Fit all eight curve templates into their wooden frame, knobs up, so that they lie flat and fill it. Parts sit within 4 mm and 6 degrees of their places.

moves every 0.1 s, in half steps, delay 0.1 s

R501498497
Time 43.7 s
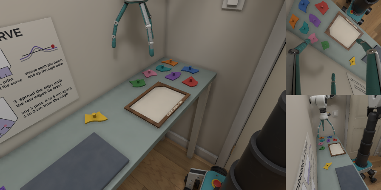C537 R496558405500600500446500416175t500404700i583548700m417548700e573469447

B499501503
B498504511
B496508523
B494512534
B491515544
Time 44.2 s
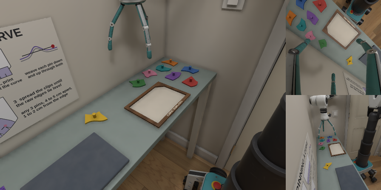C537 R492558399500600499451499413175t500404700i583548700m417548700e568469444

B489518554
B488520562
B487522568
B485524572
B484525575
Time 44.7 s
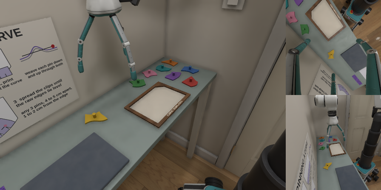C537 R477558365500600500469500405175t500404700i583548700m417548700e541469423

B484525577
B484524576
B485523574
B486522570
B487521564
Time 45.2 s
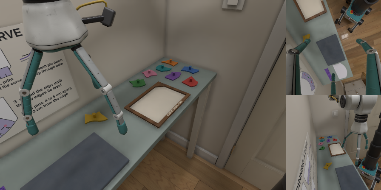C537 R470558309500600500500500400175t500404700i583548700m417548700e515469389

B489519557
B491516548
B493513538
B494509527
B497505516
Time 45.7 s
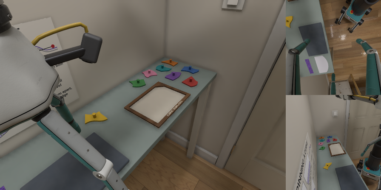C537 R474558276500600500519500402175t500404700i583548700m417548700e502469361

hold
hold
hold
hold
hold
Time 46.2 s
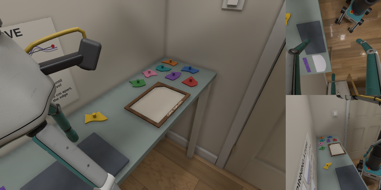C537 R474558274500600500521500402175t500404700i583548700m417548700e501469357

hold
hold
hold
hold
R505500509500502500500t500504500i497498500m503498500
R511504526500504500500t500509500i492495500m508495500
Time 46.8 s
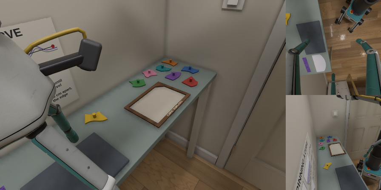C537 R475558274500600500521500402175t500404700i583548700m417548700e501469357

R523512561500508500500t500512500i490494500m510494500
R533520595502512499500t500511500i490495500m510495500
R541526623502516499500t500511500i490495500m510495500
R546528639503518498500t500511500i491495500m510495500
R549530644503520498500t500511500i491494500m509494500
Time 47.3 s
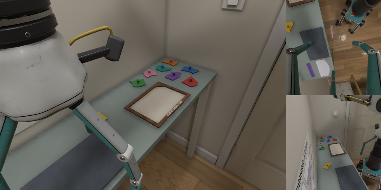C537 R478561284500600500516500401149t500419700i570541700m430541700e506469369

R550530646505520497500t500511500i491494500m509494500
R550530646505520497500t500511500i490494500m509494500e580484603
R550530646507520496500t500511500i490495500m510495500e580476596
R549530644507520496500t500511500i490495500m510495500
R549532644509520495500t500511500i490494500m510494500
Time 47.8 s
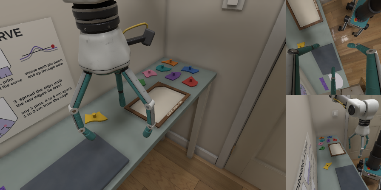C537 R488568317502600503501503400109t500440700i553531700m447531700e522467391

R550532646509520495500t500511500i490494500m510494500
R550530646509520495500t500512500i490494500m510494500
R550530646509520495500t500512500i490494500m510494500
R550530646510520496500t500512500i490494500m510494500
R548530647510520496500t500512500i489494500m511494500
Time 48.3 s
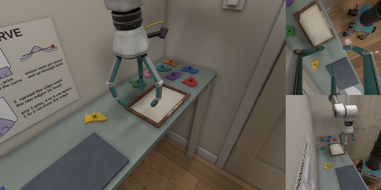C537 R497574345506600507488508401076t500457700i539522700m461522700e539462407

R548530647508520498500t500513500i489494500m511494500
R548530647508520498500t500512500i489494500m511494500
R548530647508520498500t500506500i495497500m505497500
R547530645510520496500t500504500i495497500m505497500
R550530646511520498500t500504499i496497499m504497499
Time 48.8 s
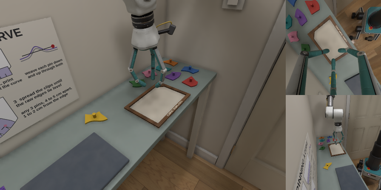C537 R507582378510599512473514405035t500478700i521513700m479513700e555456416

R550530646511520498500t500509498i490494497m510494497
R548530647511520498500t500499500i499499500m501499500
R548530647511520498500t500497501
R547530645509518499500
R550530646509518499500
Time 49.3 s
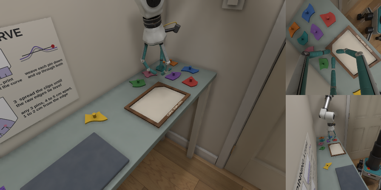C537 R517589409514598516460521411026t500480699i517509699m483509699e563452419

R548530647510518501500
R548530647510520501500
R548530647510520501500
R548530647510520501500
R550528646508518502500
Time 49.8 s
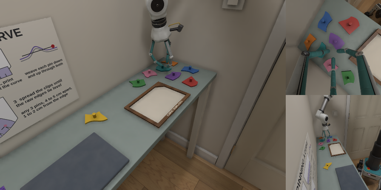C537 R526596439518596520448526419028t500479700i518510700m482510700e566452420

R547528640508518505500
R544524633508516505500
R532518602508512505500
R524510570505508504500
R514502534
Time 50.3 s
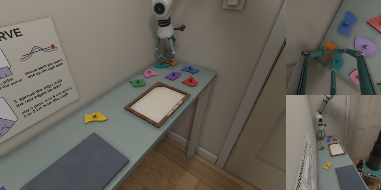C537 R535602468519596522438529427028t500479700i518510700m482510700e564459418

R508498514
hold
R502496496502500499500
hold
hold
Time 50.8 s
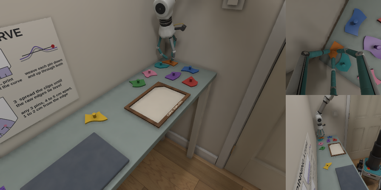C537 R536603473518596522437529428028t500479700i518510700m482510700e563461418

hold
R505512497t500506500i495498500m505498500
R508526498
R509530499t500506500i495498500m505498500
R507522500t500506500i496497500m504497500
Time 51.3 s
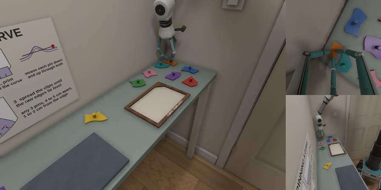C537 R537604473519596523437530428022t500483700i515509700m485509700e563463417

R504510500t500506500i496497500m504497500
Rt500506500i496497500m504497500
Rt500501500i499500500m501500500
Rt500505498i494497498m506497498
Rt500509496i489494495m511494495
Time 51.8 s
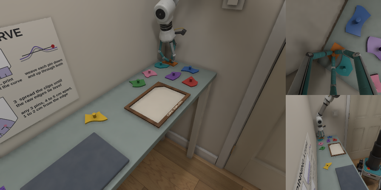C537 R538608473519596523437530428010t500490700i511506700m489506700e562466417

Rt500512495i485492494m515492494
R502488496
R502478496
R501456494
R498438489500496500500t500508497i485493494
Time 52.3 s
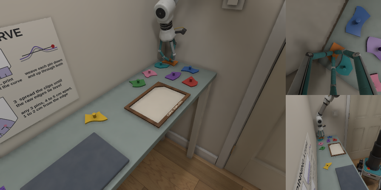C537 R538607473519596523437530428006t500493698i510505699m490506699e562465417

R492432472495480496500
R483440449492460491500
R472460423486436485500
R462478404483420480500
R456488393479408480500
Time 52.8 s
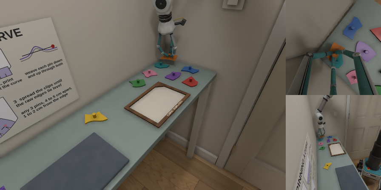C537 R534597465518596523458528414006t500493698i509505699m490505699e566454420

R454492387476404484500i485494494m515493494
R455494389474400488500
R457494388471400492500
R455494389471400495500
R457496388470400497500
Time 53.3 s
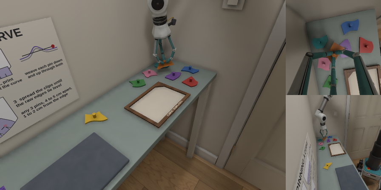C537 R524596443514598517526513404006t500493698i509505699m490505699e567452420

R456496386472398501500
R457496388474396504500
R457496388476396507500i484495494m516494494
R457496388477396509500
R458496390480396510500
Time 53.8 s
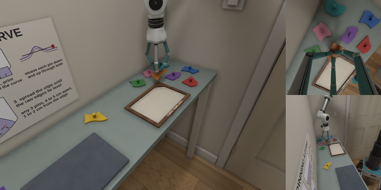C537 R514596420504600505583500445006t500493698i509505699m490506699e566451420

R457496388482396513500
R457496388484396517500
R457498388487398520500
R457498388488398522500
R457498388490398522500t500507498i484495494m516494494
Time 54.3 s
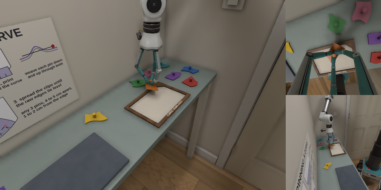C537 R504596397495600493599506515006t500493698i509505699m490506699e564454419

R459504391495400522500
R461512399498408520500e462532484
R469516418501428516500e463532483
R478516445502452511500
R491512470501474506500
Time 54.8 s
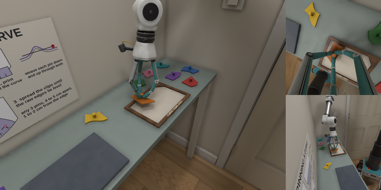C537 R495598377488598485569519570006t500493699i509506699m490506699e558460416

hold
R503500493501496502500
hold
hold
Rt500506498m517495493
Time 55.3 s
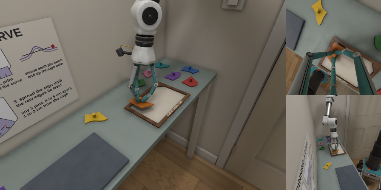C537 R495600374488598484563520575006t500493699i509506699m490506699e556462415

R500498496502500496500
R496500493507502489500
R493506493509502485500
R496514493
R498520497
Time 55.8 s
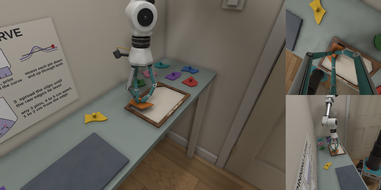C537 R494601374493599487565514575007t500493699i509505699m490506699e553463414

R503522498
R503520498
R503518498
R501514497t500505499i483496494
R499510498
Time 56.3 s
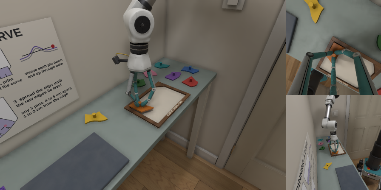C537 R494605374495599489565512575007t500493699i509505699m490506699e550467412

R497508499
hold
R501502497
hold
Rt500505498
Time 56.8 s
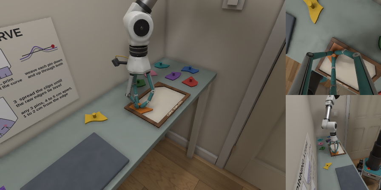C537 R493607374495599489565512575007t500493699i509506699m490506699e550468411

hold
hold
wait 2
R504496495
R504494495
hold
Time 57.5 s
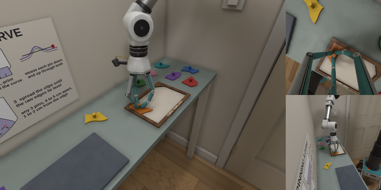C537 R493607374495599489565512575007t500493699i509506699m490506699e549468411

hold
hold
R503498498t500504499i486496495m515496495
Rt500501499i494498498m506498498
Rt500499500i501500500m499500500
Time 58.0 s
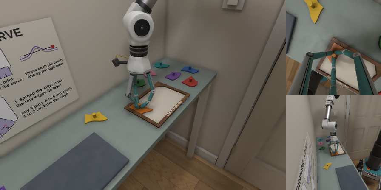C537 R494607374495599489565512575007t500493699i509506699m490506699e550468411

Rt500499500i501501500m499501500
R502496496t500499500i501501500m499501500
R502494496t500498500i501501500m499501500
R502486496t500495500i503502500m497502500
R503476498t500489500i507504500m493504500
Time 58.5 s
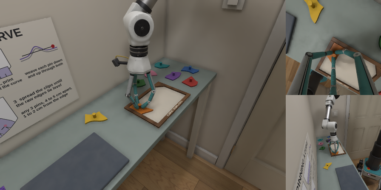C537 R494607373495599489565512575013t500490699i512507699m487508699e550468411

R504460500i506503500m494503500
R505448504500504500500m497501500
R518452522499512498500
R533464543500524496500t500499500
R555480570500538496500
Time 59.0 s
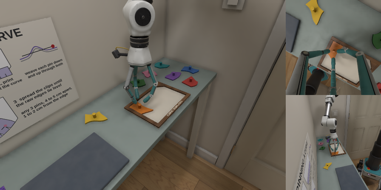C537 R494600375495599489567512574029t500480699i518511699m481511700e553464414

R567490590500550493500
R577494603502556492500
R579496606505558492500
R583496608505558492500
R581496608505560492500
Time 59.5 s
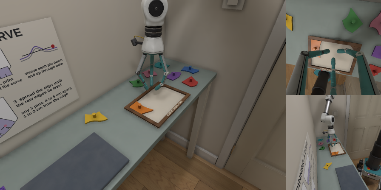C537 R507598393496600491587508548029t500479699i518511699m482511700e562455418

R582496609506560494500
R582496609506560494500
R582496609507560493500
R581498608507560493500
R577506603507558496500
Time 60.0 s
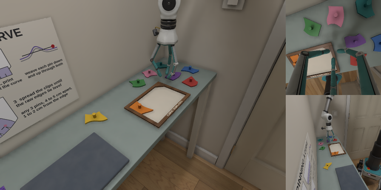C537 R525598418499600496600501504029t500479699i518511699m482511700e570447421

R574516598506554499500
R556520576504542500500
R539520551504528500500
R520512525
hold
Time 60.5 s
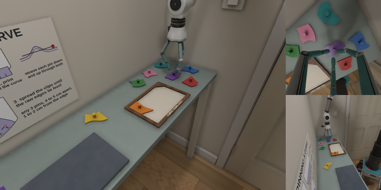C537 R537602435500600499596500473029t500479699i518511699m482511700e572446421

hold
hold
hold
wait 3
R499496494
R498496492
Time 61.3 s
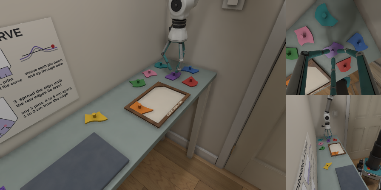C537 R538603436500600500596500471029t500479699i518511699m482511700e572447421

hold
hold
R500496496
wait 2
R499514498t500504500i496497500m504498500
R499530498
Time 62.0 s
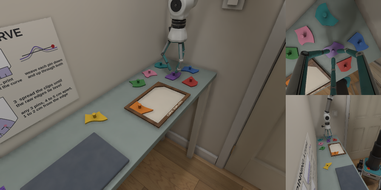C537 R537603436500600500596500472029t500479699i518511699m482511700e572447421

R499536498t500504500i496498500m504498500
R499526498t500504500i496498500m504497500
R501514497t500504500i496498500m504497500
Rt500504500i496498500m504498500
Rt500504500i496498500m505498500
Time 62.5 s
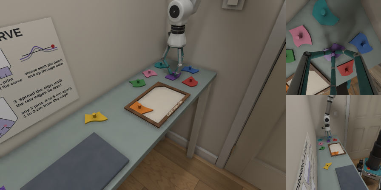C537 R537609436500600500596500472013t500487699i511506699m489506699e570452420

Rt500504500i496498500m504498500
Rt500499500i500499500m501500500
R500494496t500503499i495497498m505497498
R500488496t500508497i490494495m510494495
R500478496t500512496i486492494m514492494
R500456496500502500500
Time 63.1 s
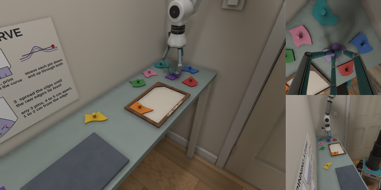C537 R537608436500600500596500471007t500489699i508505699m492505699e569452420

R498438489500506500500
R487434471499520498500e523462507
R471444450499538498500t500510497
R452462426500560500500
R442478409500578500500
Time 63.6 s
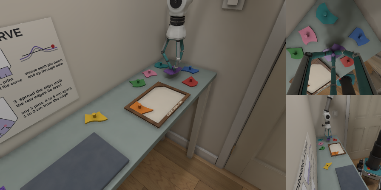C537 R534598431500600500591500459007t500490699i508505699m492505699e573444421

R432490394499588498500
R428494387499594498500
R427496385501598497500
R426496384502598499500
R427496385502600499500
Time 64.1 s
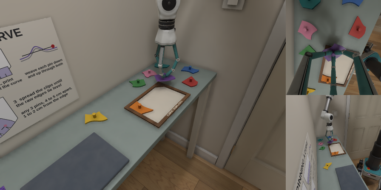C537 R520597410500600500550500413007t500490699i508505699m492505699e569447421

R427498385500598500500
R431504388500596500500
R432510394500590500500
R449514417500572500500
R464516442500550500500
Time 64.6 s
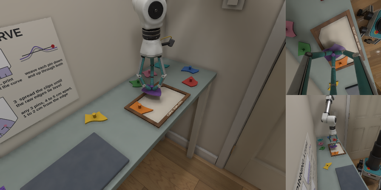C537 R506598388500600500486500401007t500490699i508505699m492505699e560458418

R483512468500528500500
hold
R500500493i488491494
hold
hold
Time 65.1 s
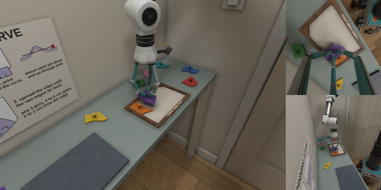C537 R502600383500600500470500405007t500490699i508505699m492505699e556464415

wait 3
R506498501
hold
R506498501t500510496i488491495m512491495
hold
hold
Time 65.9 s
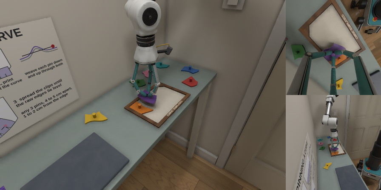C537 R502600383500600500470500405007t500489699i508505699m492505699e556464415

R502508496504496502500
R503518493505492504500
R502524492504492502500
R501522494
R501520497
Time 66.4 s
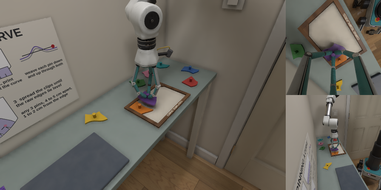C537 R502603383499600501473501404007t500489699i508505699m492504699e556465415

R502516499
R501512497
R498508497
R498506497
R498504497
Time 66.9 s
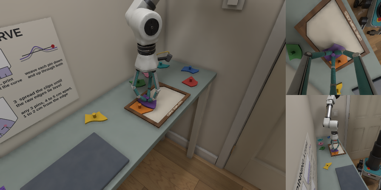C537 R502607382499600502474501404007t500489699i508505699m492504699e554468413

hold
hold
hold
R502498499t500508497i491494496m509494496
R502500499500498500500t500503499i497498499m503498499
Rt500499500i501500500m499500500
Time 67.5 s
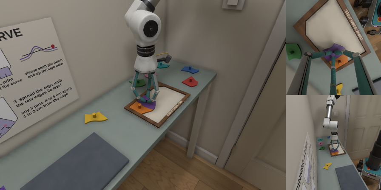C537 R502608382499600502474501404007t500489699i508505699m492504699e554469413

Rt500499500i501501500m499501500
Rt500498500i502501500m498501500
R502496496t500498500i502501500m498501500
R502488496t500494500i505503500m494503500
R503478498t500494500i507504500m493504500
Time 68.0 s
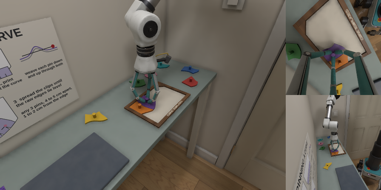C537 R502608382499600502474501403014t500486699i511507699m489506699e554469413

R503458501t500495500
R503446505m497502500
R504448526500502500500
R507462550500504500500
R509478584500506500500
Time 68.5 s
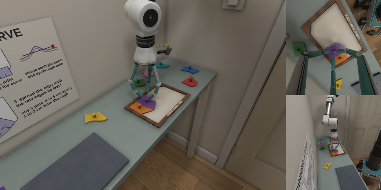C537 R502600385499600502474501403028t500480699i518510699m482510699e556464415

R512490608498506501500
R512494622498508501500
R513496628500508500500
R511496629500508500500
R513496631500508500500
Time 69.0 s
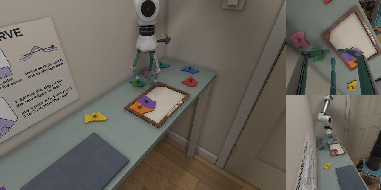C537 R503598405499600501470501405028t500480699i518510699m482510699e561458418

R513496631500508500500
R513498631500508500500
R512506626500508500500
R511514618
R508520589501504502500
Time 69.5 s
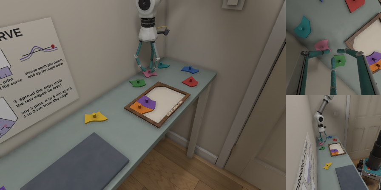C537 R506599434501600500464500407028t500480699i518510699m482510699e563458418

R506520560501504502500
R504512530
R505506511
hold
hold
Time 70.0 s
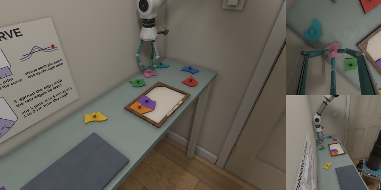C537 R506603445500600500462500408028t500480699i518510699m482510699e562463417

hold
hold
hold
R501494497
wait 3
R502514496t500501500i498499500m502499500
R501530494t500504500i496498500m504498500
R501536494m504498500e481546484
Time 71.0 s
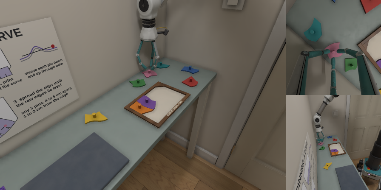C537 R506603445500600500462500408028t500480699i517510699m482510699e562464417

R502528496t500504500i496498500m504498500
Rt500504500i497498500m504498500
Ri497498500m504498500
Rt500504500i497498500m504498500
Rt500504500i497498500m504498500
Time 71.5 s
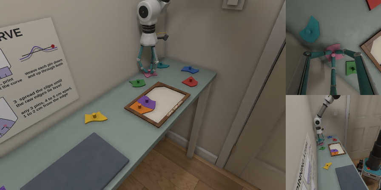C537 R506609444500600500462500408015t500486699i512507699m488507699e560468415

Ri496498500m504498500
Rt500499500i499499500m501499500
R501490497t500504498i494496497m506496497
R501478497t500508497i489494495m511493495
R502456496t500511496i487493494m514492494
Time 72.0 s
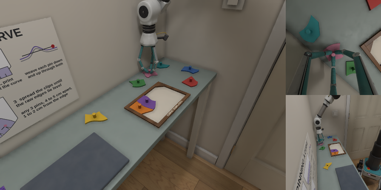C537 R506609444500600500462500408008t500489699i509505699m491505699e560468416

R504438491500498500500
R505434471500494500500
R507444446500490500500
R508462418500486500500
R510480395499482498500
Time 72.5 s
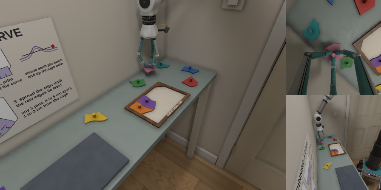C537 R506599441500600500464500407007t500490698i509505699m492504699e563458418

R510490379499478498500
R510494372499476498500
R513494372500476500500
R513496372498476501500
R512502375498476501500
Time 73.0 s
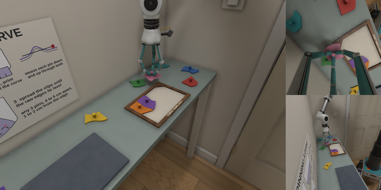C537 R508597416500600501480501402007t500490698i509505699m492504699e565454419

R512510382499478498500
R510516409499484498500
R506516437499490498500
R505512466
Rt500509497i488492495m513493494
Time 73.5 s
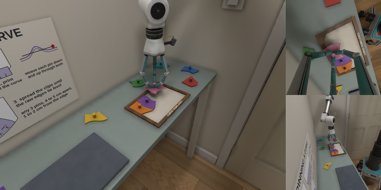C537 R510600397500600500492500400007t500490698i509505699m492504699e562457418

R502500492500498500500
R502498496
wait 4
R503498498
hold
hold
R502508496499500503500
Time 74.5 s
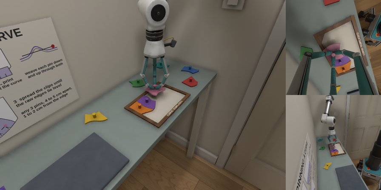C537 R510600396500600500493500400007t500489698i509505699m492504699e562458418

R502518496498498504500
R504524495498498504500
R502524496
R502520496
R501516497
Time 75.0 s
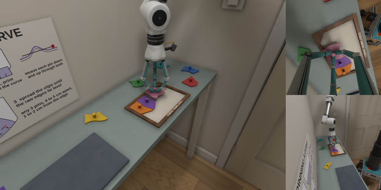C537 R510604395499600499494499400007t500489698i509505699m492504699e561460417

R500512496
R498510497
R498506497
R498504497
hold
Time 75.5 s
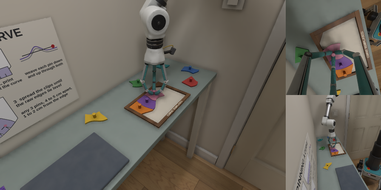C537 R509607395499600499494498400007t500489698i509505699m492504699e560463417

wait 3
R502498496t500507498i491494496m509495496
R502500496t500502499i497498499m503498499
Rt500499500i501500500m499500500
Rt500499500i501501500m499501500
Rt500498500i501501500m498501500
R503496498t500498500i502501500m498501500
R503488498t500494500i505503500m494504500
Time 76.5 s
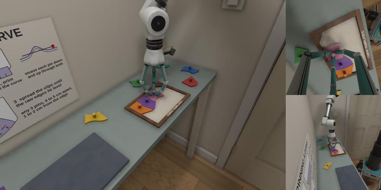C537 R509608395498600499494498400011t500487699i511506699m490505699e560463416

R503478498t500494500i507504500m493504500
R502460499m494504500
R502446503500506500500t500498501
R506448525500522500500t500499501
R513460548500542500500
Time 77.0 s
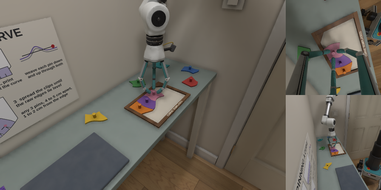C537 R509605395499600499494499400027t500481699i518510699m483510699e561460418

R520476579499566498500t500499500
R524488603499586498500
R526494618499598498500
R525496625502602499500
R528496626502604499500
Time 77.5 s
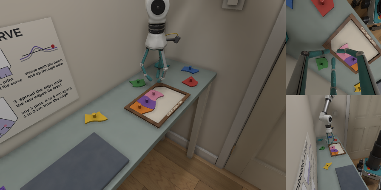C537 R512599411499600499450498414029t500479699i518510699m482510699e565453419

R528496626502604499500
R527496627502604499500
R527496627502604499500
R527496627503604501500
R527496624503602501500
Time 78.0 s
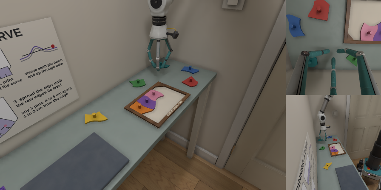C537 R518599438501600499405500470029t500479699i518510699m482510699e567452420

R528506621504600500500
R523514613503594501500
R517520586503572501500
R512520558503548501500
R508512528503526501500
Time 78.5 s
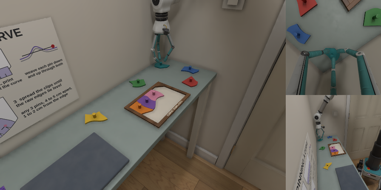C537 R522601462501600500407501537029t500479699i518510699m482510699e566460419

hold
hold
hold
hold
R502514496t500505500i497498500m503498500
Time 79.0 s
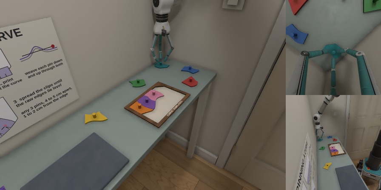C537 R523603466501600501412501547029t500479699i518510699m482510699e566464418

R502530496e485554483
R502536496t500505500i497499500m503498500
R500526496t500505500i497499500m503498500
R501512497t500505500i497499500m503498500
R502504496t500505500i497498500m503498500
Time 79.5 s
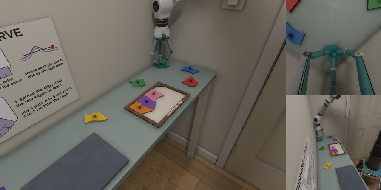C537 R523609466501600501412501547017t500487699i514508699m487508699e564469416

Rt500505500i497498500m503498500
Rt500505500i497498500m503498500
Rt500505500i497498500m503498500
R502494496t500501500i499500500m501500500
R502488496t500505498i494497498m506497498
R502478496t500509496i489493495m511493495
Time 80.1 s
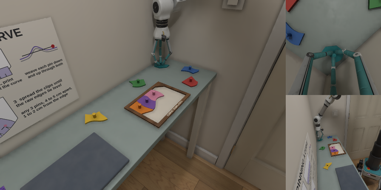C537 R523609466501600501412501547009t500492700i511507700m490506700e564470416

R502456496t500511495i486491494m514492494
R502438492500496500500
R500434481500480500500
R501444467500460500500t500508497
R500462451499436498500
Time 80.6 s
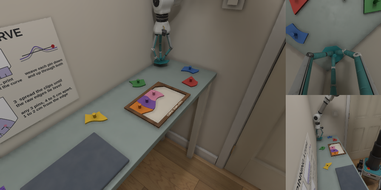C537 R523601465501600501410500544006t500494698i510506699m491506699e566461419

R500478439499418498500
R497490431499406498500
R498494428497402499500
R497496427497400499500
R497496427497400499500
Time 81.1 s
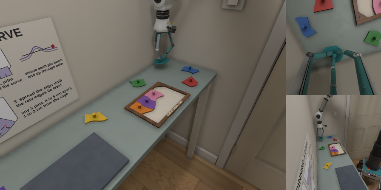C537 R523597454501600501400501490006t500494699i510506699m491505699e568452420

R497496427497400499500
R497496427497400499500
R499496426497400499500
R499496426498400501500
R496496425498400501500
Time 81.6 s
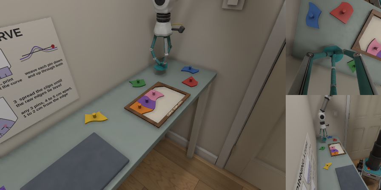C537 R522597440501600500431501428006t500494699i510506699m491505699e569449420

R497496427498400501500
R497496427500400500500i486493494
R499496426500400500500
R499496426500400500500
R499496426498400501500
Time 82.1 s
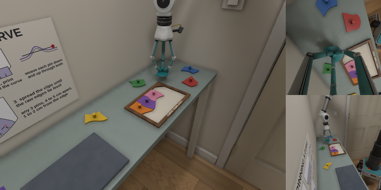C537 R521597425500600500495500400006t500494699i510506699m491505699e569447421

R499498426498402501500m514494494
R497498427498402501500
R497504427500404500500
R499510433500410500500
R498516447500430500500
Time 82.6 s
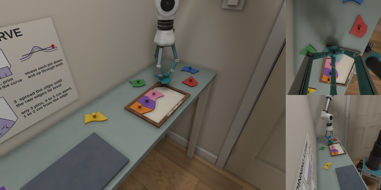C537 R521597411500600499561499421006t500494699i510506699m491506699e568448420

R500516465501452502500
R501512478
hold
R503500493500496500500
hold
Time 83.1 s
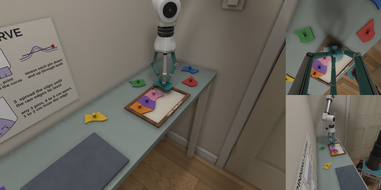C537 R520601404499600499584500446006t500494699i510506699m491506699e566452420

hold
hold
R497500499500502496500
R493504500499504494500
R493510500499504494500
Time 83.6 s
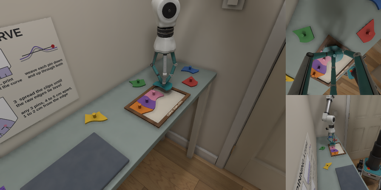C537 R520601404501600499584499446006t500494699i510506699m491506699e566452420

R496518498
R501520497
R503520498
R502516496
R502512496t500507498i485493494
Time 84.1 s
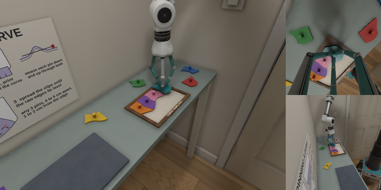C537 R519605404503600498583497445006t500494699i510506699m491506699e564456419

R502510496
R503510498
R502508499
R500506500
R499504498
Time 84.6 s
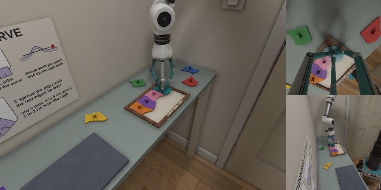C537 R519608404503600498583497445006t500494699i510506699m491506699e564459418

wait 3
Rt500504499i493497498m507497498
R502500496t500499500i500500501m500500501
Ri501500500m499500500
Rt500498500i501501500m499501500
R503498498t500498500i501501499m498501499
Rt500497500i502501500m498501500
R503490498t500487500i508505500m492504500
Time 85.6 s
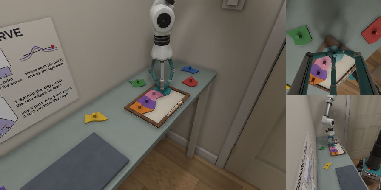C537 R519608404503600498583497445010t500492699i512507699m489507699e563460418

R502480496t500484500i507504500
R503460498t500489500i504502500m496502500
R507444500500504500500t500498500i499499500
R526446508500518500500t500502501
R551458518500534500500
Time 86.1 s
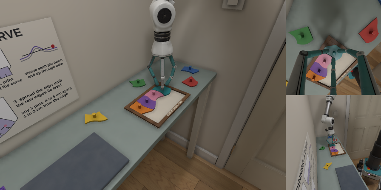C537 R519604405503600498583497444031t500477699i519511699m482510699e565455419

R580476531503556501500
R602488540503572501500
R615494546503580501500e533456508
R619496549503584501500
R617506545502584503500
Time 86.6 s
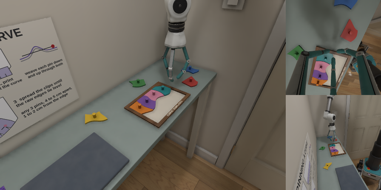C537 R534599411502600499557498418028t500479700i518510699m482510699e570444421

R611516542502578503500
R586522534501560502500
R559520523503542501500
R530512510
R513504502
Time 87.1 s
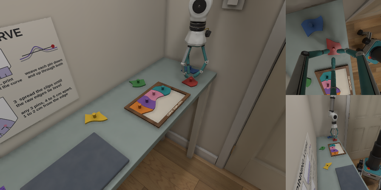C537 R554602420500600499511499401028t500479700i518510699m482510699e574441421

hold
hold
R498496492
hold
R498506492t500506500i497498501m503498501
R496522490
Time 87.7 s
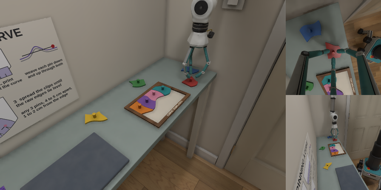C537 R556603421500600500506500400028t500479700i518510699m482510699e574442422

R495532491t500506500i496498500m504498500
R496530493t500506500i495497500m505497500
R499518494t500506500i495497500m505497500
R499508494t500506500i495497500m505497500
R498500492t500506500i495497500m505497500
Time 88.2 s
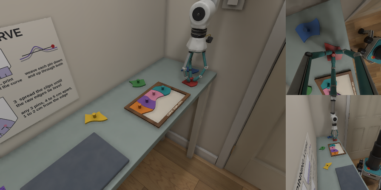C537 R556608421500600499506499400014t500488700i512507700m488507700e573447421

Rt500503499i497498499m503498499
Rt500506497i492495496m509495496
Rt500510496i487493494m514492494
R498492492t500510496
R498482492t500508497i490495496m510494496
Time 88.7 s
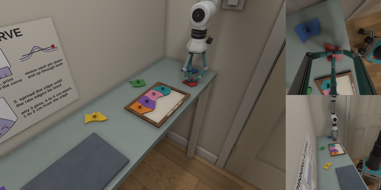C537 R556609421500600499507499400007t500491699i509505699m490506700e573448421

R498466492
R498444492
R486434478500488500500
R469436453500468500500
R445454426500444500500
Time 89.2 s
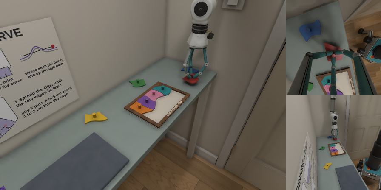C537 R555603421500600500508500400007t500492699i509505699m490506700e574441421

R424472403501422497500
R410488389502406499500t500508497i489494496m512493495
R404494383502398499500i490494496m511493495
R402496379503394501500t500507497i490495496
R402496379503394501500i490494496
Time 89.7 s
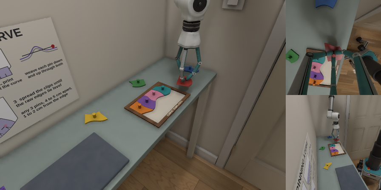C537 R541597402500600499557499418007t500492699i509505699m490506700e569441421

R401498378501394502500t500509497i488494495m513493495
R401498378500394500500t500510497i487493495m514492495
R405500380500396500500i486493494m514491494
R407506383501400502500e449594470
R422512400501414502500
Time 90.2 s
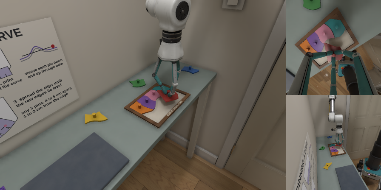C537 R521597378500600499598499479007t500492699i509505699m490506699e563457418

R442516425501438502500t500510496
R467514454501462502500t500507498i491495497m511494496
hold
hold
R501500497i490495496
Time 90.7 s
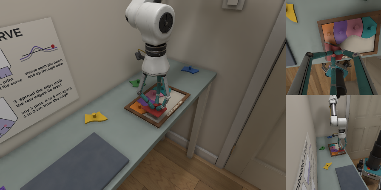C537 R509600364500600500598500521007t500492699i509505699m490506700e556470413

hold
R502498499500500500500
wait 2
R502510499499500498500
R501520497500502496500
R501526497
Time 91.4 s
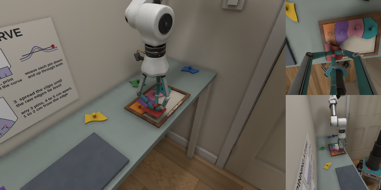C537 R509601364500600500597500522007t500492699i509505699m490506700e555470413

R501524497
R502518499499500498500
R503512498
R502510499
R502508499
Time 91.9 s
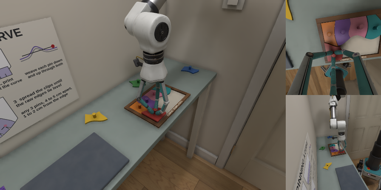C537 R509606364502600499598498522007t500492699i509505699m490506700e554474412

R502508499
R502506499
R503504498
hold
hold
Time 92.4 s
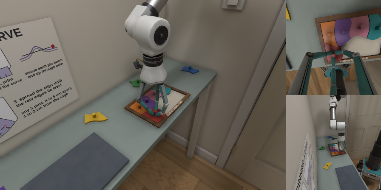C537 R509608364502600499598498522007t500492699i509505699m490506700e554475411

hold
R502500499t500505498i492497497m508495497
Rt500502499i497499499m503498499
Rt500499500i501500500m499500500
Rt500499500i501500500m499501500
Rt500498500i502501500m499501500
R502498496t500497500i503501500m498501500
R502490496t500493500i506503500m495503500
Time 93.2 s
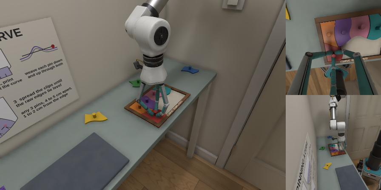C537 R509608364502600499598498522011t500490699i510506699m488507700e554475411

R502480496t500488500i510505500m491505500
R500460500t500491500i506504500m494503500
R494444499500504500500t500496500i502502500m498501500
R471446499501520502500i499500500
R442460498501540502500t500501500
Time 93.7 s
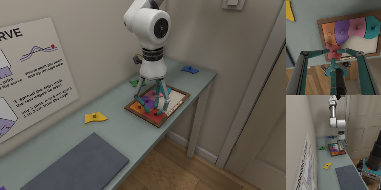C537 R508602364502600499598498520031t500478699i519511699m481511700e555473412

R407478498503562501500
R382488500502580499500
R365494498502590499500
R359496500503596501500
R358496498504596502500
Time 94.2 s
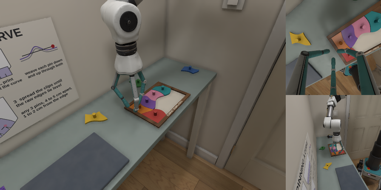C537 R489599364502600499598498479029t500479699i518511699m482511700e549477408

R358498498502596503500
R362506498502594503500
R372516499502588503500
R400520498502568503500
R435520498503546501500
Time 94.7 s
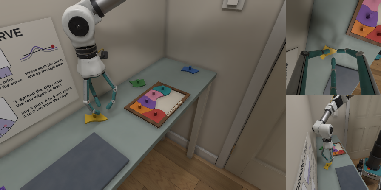C537 R460600364501600499563499422029t500479699i518511699m482511700e535488394

R468512498503526501500
R487504498501512502500
hold
hold
hold
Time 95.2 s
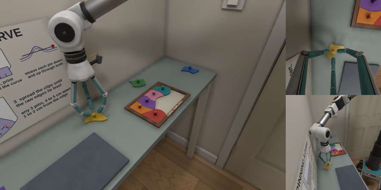C537 R451603364501600500545499411029t500479699i518511699m482511700e529492386

hold
R503516498t500504500i496498500m505497500
R503532498
R503536498t500504500i496497500m505497500
R502526499t500504500i496497500m505497500
Rt500504500m505497500
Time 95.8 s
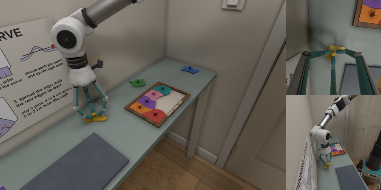C537 R451607364501600500545499411020t500483699i514509699m486508700e529494384

Rt500504500i496498500m505497500
Rt500504500i496498500m505497500
R503498498t500504500i496498500m505497500
Rt500501499i498499499m504498498
Rt500505498i493496497m508495496
R504490500t500510496i487493494m513493493
R502478499t500511496i486492494m514492494
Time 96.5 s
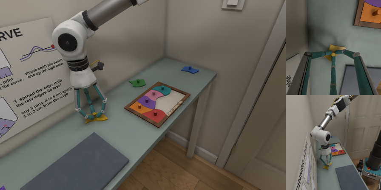C537 R451609364500600500545500411009t500488699i510506700m492504700e529495383

R503456501
R506438499501494502500
R524436501500478500500t500509497
R545444505500460500500
R570464511500436500500
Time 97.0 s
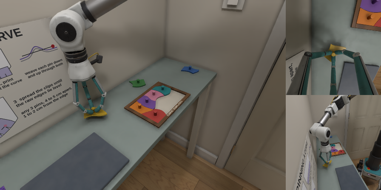C537 R452601364500600500549500413007t500489699i509505699m493504699e531491388

R588480514500420500500
R601490515499408498500
R605494515499402498500
R607496517499400498500
R608496516499400498500
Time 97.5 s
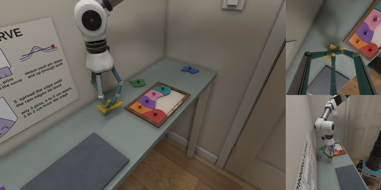C537 R469597367500600500587500451007t500489699i509505699m493504699e541483401

R608496516499402498500
R605496515500402500500
R607498517500400500500
R608498516499400498500
R607496517499400498500
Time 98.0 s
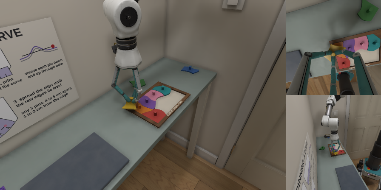C537 R488597371500600500599500512007t500489699i509505699m493504699e552473411

R605498515499402498500
R603504514500404500500
R597510513500410500500
R576516509499430498500
R554516507499452498500
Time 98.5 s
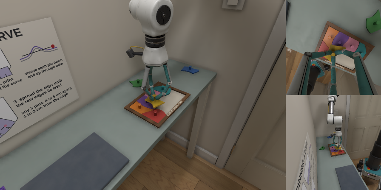C537 R511598375499600500564500577007t500489699i509505699m493504699e560463416

hold
R514504501i487491494m513493495
R506500499
hold
hold
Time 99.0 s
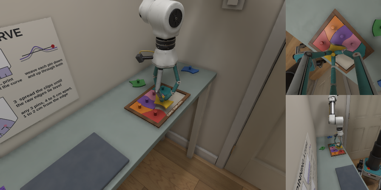C537 R517600376500600500546500589007t500489699i509505699m493504699e561462417

R504510500502498499500
R506520499504498500500
R506526499
R504524500503498501500
R503518498
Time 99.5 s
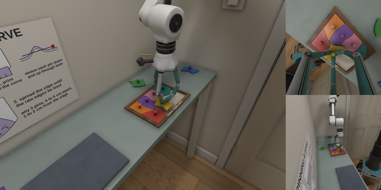C537 R518604376501600501545499589007t500489699i509505699m493504699e561464417

R503512498
R503510498
R503508498
R502508496
R500504493
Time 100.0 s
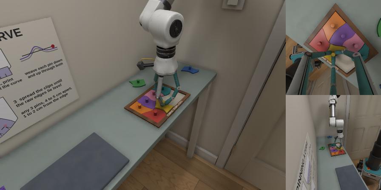C537 R518607376501600501545498589007t500489699i509505699m493504699e560467416

R500504493
R499502494
hold
hold
hold
Rt500507498i490493496m509494496
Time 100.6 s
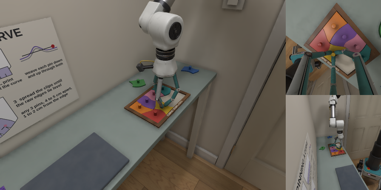C537 R518608375500600501545499589007t500489699i509505699m493504699e560468415

R503500498t500502499i497498499m503498499
Rt500499500i501500500m499500500
Rt500499500i501501500m499501500
Rt500498500i501501500m498501500
R503498498t500498500i502501500m498501500
R503490498t500494500i505503500m493504500
R503480498t500493500i508505500m488507500
R502460499i505503500m491505500
R505444504500504500500m496502500
R516446526500514500500
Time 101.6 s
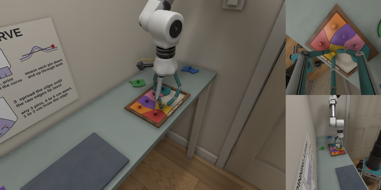C537 R518606375500600501545499589029t500480699i518510699m482511699e560466416

R533460553500526500500
R551478583502542499500t500500501m501500500
R566488607505554497500
R573494622508560498500
R578496626510564496500
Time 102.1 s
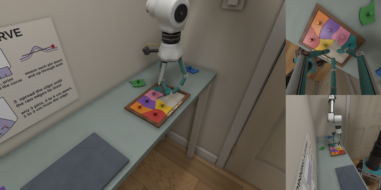C537 R523599385501600502559498581029t500479699i518510699m482511699e565454419

R577496629511564495500
R577496629512564497500
R578496630512564497500
R578496630513564499500
R578498630516564499500e515484502
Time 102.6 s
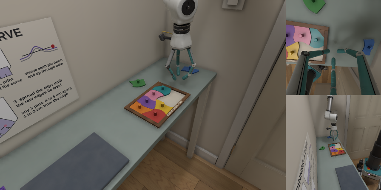C537 R540599414507599508590491543029t500479700i518510699m482511699e568444420

R577498629516564499500
R574506624514562501500
R570514617514558503500
R556520590511544503500
R538520561509530504500
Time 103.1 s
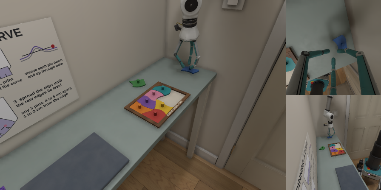C537 R554599439512599513599488503029t500479700i518510699m482511699e571442421

R519512531
hold
R503500501
R501498497502500499500
hold
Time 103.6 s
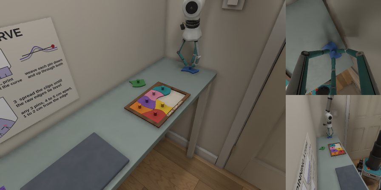C537 R560603450512598515598490485029t500479700i518510699m482511699e571444421

hold
hold
hold
hold
R500496493
R498496489
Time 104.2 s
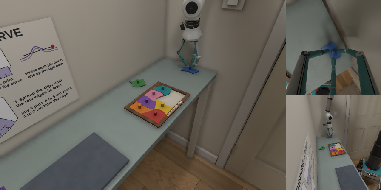C537 R560603450513598515598490485029t500479700i518510699m482511699e571445421

hold
hold
hold
hold
R501514497t500505499i497498500m503498500
R503530501t500506499i496498500
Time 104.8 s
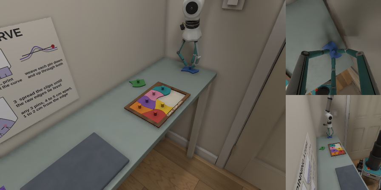C537 R560603449513598515598490485029t500479700i518510699m482511699e571444421

R504536500t500505500m503498500
R504528500t500504500i496498500m503498500
Rt500504500m503498500
Rt500504500i496498500m503498500
R500500496t500504500i496498500m503498500
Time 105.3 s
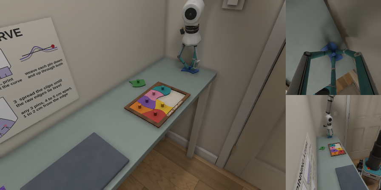C537 R561608450513598515598489485017t500487699i513508699m486508699e570450421

Rt500504500i496498500m503498500
Rt500499500i501500500m503498500
R500496493t500501499i498498499m501499499
R500488493t500505498i492495497m506496498
R499478494t500508497i489494496m509495496
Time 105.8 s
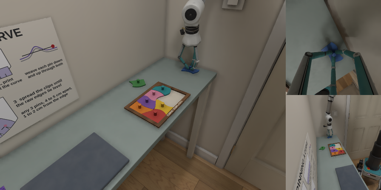C537 R561609450513598515598490485011t500489699i511507700m490506699e570450421

R500456496t500506498i492496497m508496497
R496440490500496500500t500507498i492495497m509495497
R491436477498480497500i491495496
R480446460493458493500i491494496
R470466441491432489500m510495496
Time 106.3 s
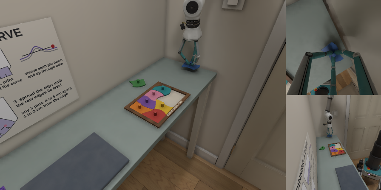C537 R560601449512598516599490488008t500491699i509506699m490505699e571443421

R462482427487414487500t500507498
R460492419485402488500i490494496
R456494417482396490500t500509497i488494495m511494495
R455496415480394494500t500510497i487493495m513493495
R456496414479394496500
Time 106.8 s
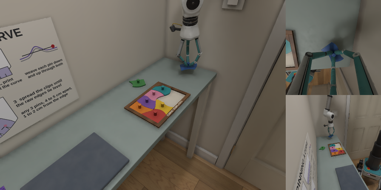C537 R553597436511598514587484546007t500491699i509505699m491505699e571439421

R458496416481394500500
R459496415482394502500
R459498415483392503500
R458498416484392505500
R456498414485392507500
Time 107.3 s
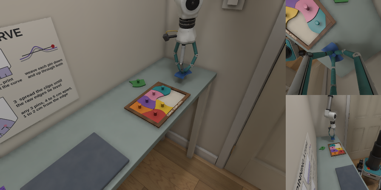C537 R544597419504600506531493595007t500492699i509506699m491505699e570440421

R456498414486392508500
R458498413490392511500
R459498415491392512500
R458496413494392513500
R459498415495392515500
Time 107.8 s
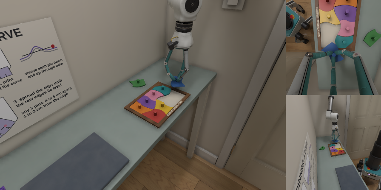C537 R534597402496600498457500590007t500492699i509506699m491505699e569443421

R460504416498396515500
R463510424501404513500
R471514438502424511500
R481514458501450506500
R491510475502472503500
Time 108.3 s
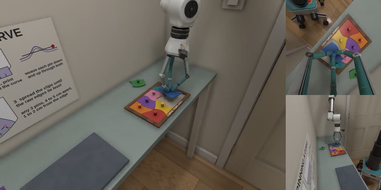C537 R525599387491599492409495541007t500492699i509506699m491505699e567449420

R497504488501488502500
hold
hold
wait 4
R506498499
hold
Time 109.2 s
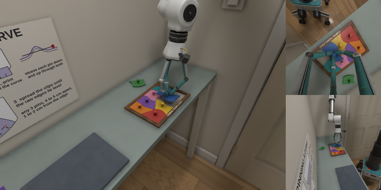C537 R524600384490599491405493530007t500492699i509506699m491505699e566451420

R506498499
hold
hold
hold
R503500493502494499500
R503504493503490498500
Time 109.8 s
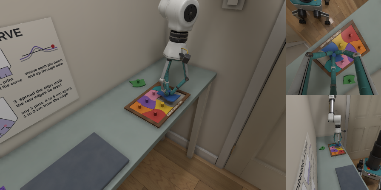C537 R524600384490599491405493530007t500492699i509506699m491505699e567451420

R501510494
R502516496
R502520496
R502520496
R502518496t499509496i487494495
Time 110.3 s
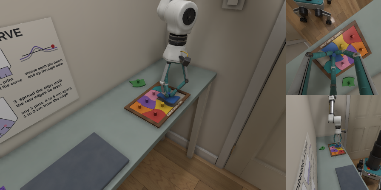C537 R524603384492599492403494525007t500492699i509506699m491505699e566454420

R502514496
R503510498
R503508498
R502508496
R504508495
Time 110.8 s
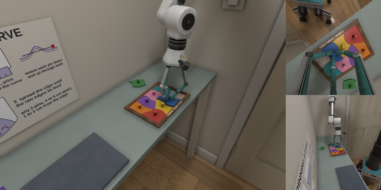C537 R524606384492599492403494525007t500492698i509506699m491505699e565457419

Rt499509497i487493495m514494494
hold
hold
R502498496
hold
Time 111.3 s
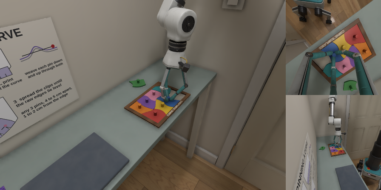C537 R524608384492599492403494525007t500492698i509506699m491506699e565458419

hold
R502498496t500504499i494496498m507497498
Rt500501500i500500501m500500501
Rt500499500i501501500m499500500
Rt500499500i501501500m499501500
Rt500498499i501501499m498501499
R502496496t500497500i502501500
R502488496t500491500i506503500m493504500
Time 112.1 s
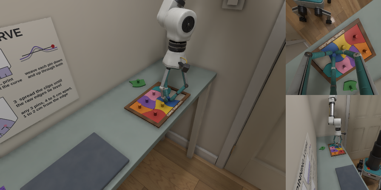C537 R524608384492599492403494525012t500489698i511508699m489507699e565458419

R502478496t500491501i506503500m494503501
R503460498
R500448500502502499500
R486450516502508499500i501500500
R469464533501514497500t500499500
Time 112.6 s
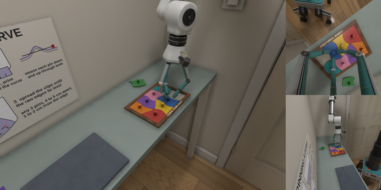C537 R524602384492599493404494526027t500480699i517511699m482510700e566454420

R447480559501522494500
R432490577503528493500
R421496586503534493500
R419496590503536493500
R418496593506536494500
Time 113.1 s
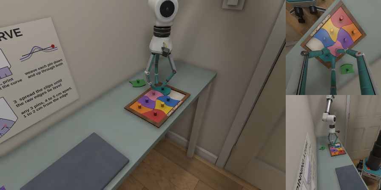C537 R512599398495600495410498542028t500479699i518511699m482510700e566453420

R417498591506534494500
R421506589506534494500
R427516583507532496500e463566478
R444520562505526497500
R462520542504516500500
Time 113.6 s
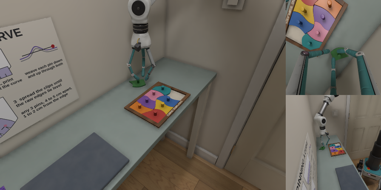C537 R496601417499600499422500563028t500479699i518511699m482510700e561463417

R482512520
R494506509503504501500
R501500502
hold
hold
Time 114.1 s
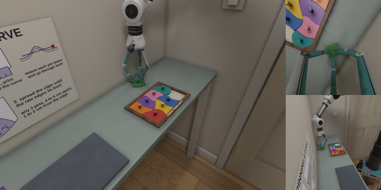C537 R492603421500600500426499567028t500479699i518511699m482510700e558468415

hold
hold
R502496499
R500494500
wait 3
R503514498t500502500i498498500m502498500
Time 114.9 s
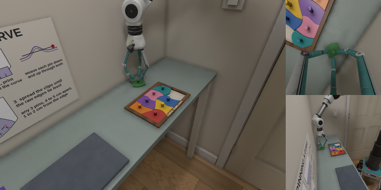C537 R492603422499600501426499567028t500479699i518511699m482510700e558468415

R503530498t500504500i496497500m504497500
R502536496t500504500m504497500
R501528497t500504500i496498500m505498500
R502514499t500504500i496498500m505498500
Rt500504500i496498500m505498500
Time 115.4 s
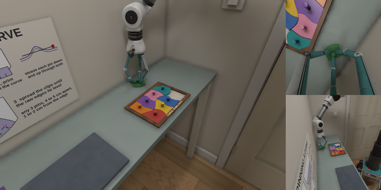C537 R492609422500600500426499567017t500485699i513507699m488507700e556472413

Rt500504500i496498500m504497500
Rt500504500i496498500m504497500
Rt500500501i500500499m501500500
R502496496t500503499i495497498m506497498
R502490496t500507497i489494496m511494495
R502478496t500511495i485492494m514492493
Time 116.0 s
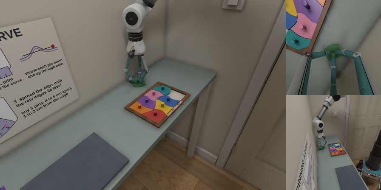C537 R492609422499600501426499567009t500488700i510506699m492505700e556473413

R503456498t500510496
R509438495500504500500
R524436483500514500500
R546444467500526500500
R572462449500542500500
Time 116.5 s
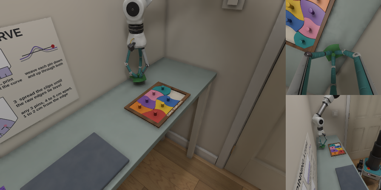C537 R493600421499600501429499570007t500489698i509506699m493504699e559466416

R591478437499554498500
R603490427497562499500
R606494425497566499500
R610496423497568499500i487491495m512493495
R610498423499568498500
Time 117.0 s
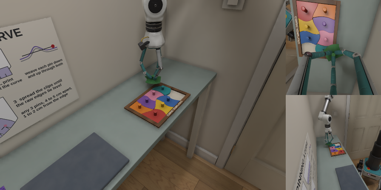C537 R512597408499600501461499592007t500489698i509506699m493504699e565454419

R606504425499564498500
R600510429499560498500
R577514446499548498500
R553516460499532498500
R528512476499518498500
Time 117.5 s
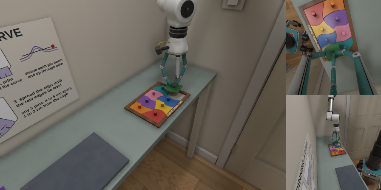C537 R530599396500600501498499600007t500489699i509505699m493504699e567448420

R513506487
hold
hold
hold
R508500498506504506500
R508504498510506508500
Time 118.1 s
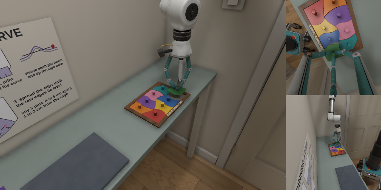C537 R533601393501600500506500600007t500489699i509505699m493504699e567450420

R507510496508506509500
R502518496506504506500
R503520498
R503522498
R503518498
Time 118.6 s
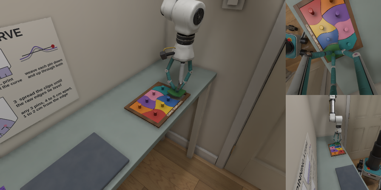C537 R534603394496600504510496599007t500489699i509505699m493504699e567452420

R502512496
R503510498
R502510496
R502510496
R502508496
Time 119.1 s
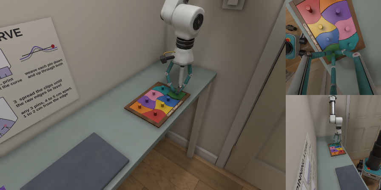C537 R534606394496600505510496599007t500489699i509505699m493504699e566455420

hold
Ri486491494
hold
hold
R503498498t500505499i493495497m506496498
R503500498t500501500i500500501m500500501
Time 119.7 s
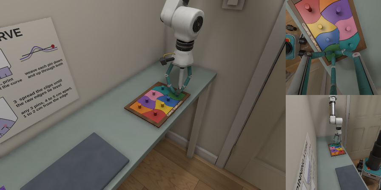C537 R534608394496600505510496599007t500489699i509505699m493504699e566456419

Rt500499500i501500500m499500500
R503498498t500498500i501501500m499501500
Ri501501499m498501499
R501496497t500497500i502501500m497502500
R502484496t500491500i507504500m491505500
R502468496t500490500
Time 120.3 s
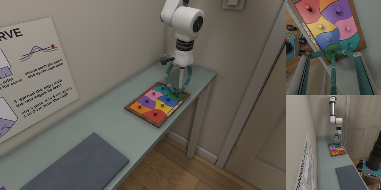C537 R534608394496600505510496599014t500485699i512507699m490506699e566456419

R502434499t500496500
R502404496497500499500
R502382499495500496500
R501378497492500495500e537398503
R501398497492500495500e535420500
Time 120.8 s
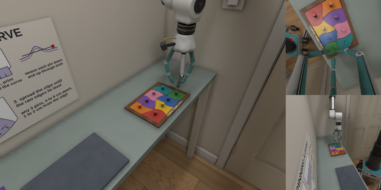C537 R534592394497600504510497599028t500479699i518510700m482510699e569444420

R502428496492500495500
R502460496
hold
hold
hold
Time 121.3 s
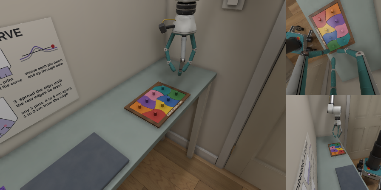C537 R534581394500600500509500600028t500479699i518510700m482510699e574432420

hold
hold
hold
hold
hold
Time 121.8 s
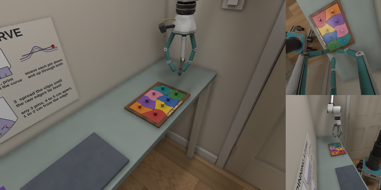C537 R534581394500600500509500600028t500479699i518510700m482510699e574432420

hold
hold
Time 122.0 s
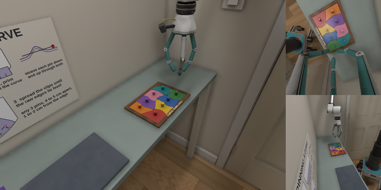C537 R534581394500600500509500600028t500479699i518510700m482510699e574432420

hold
hold
hold
hold
hold
R502498496
done
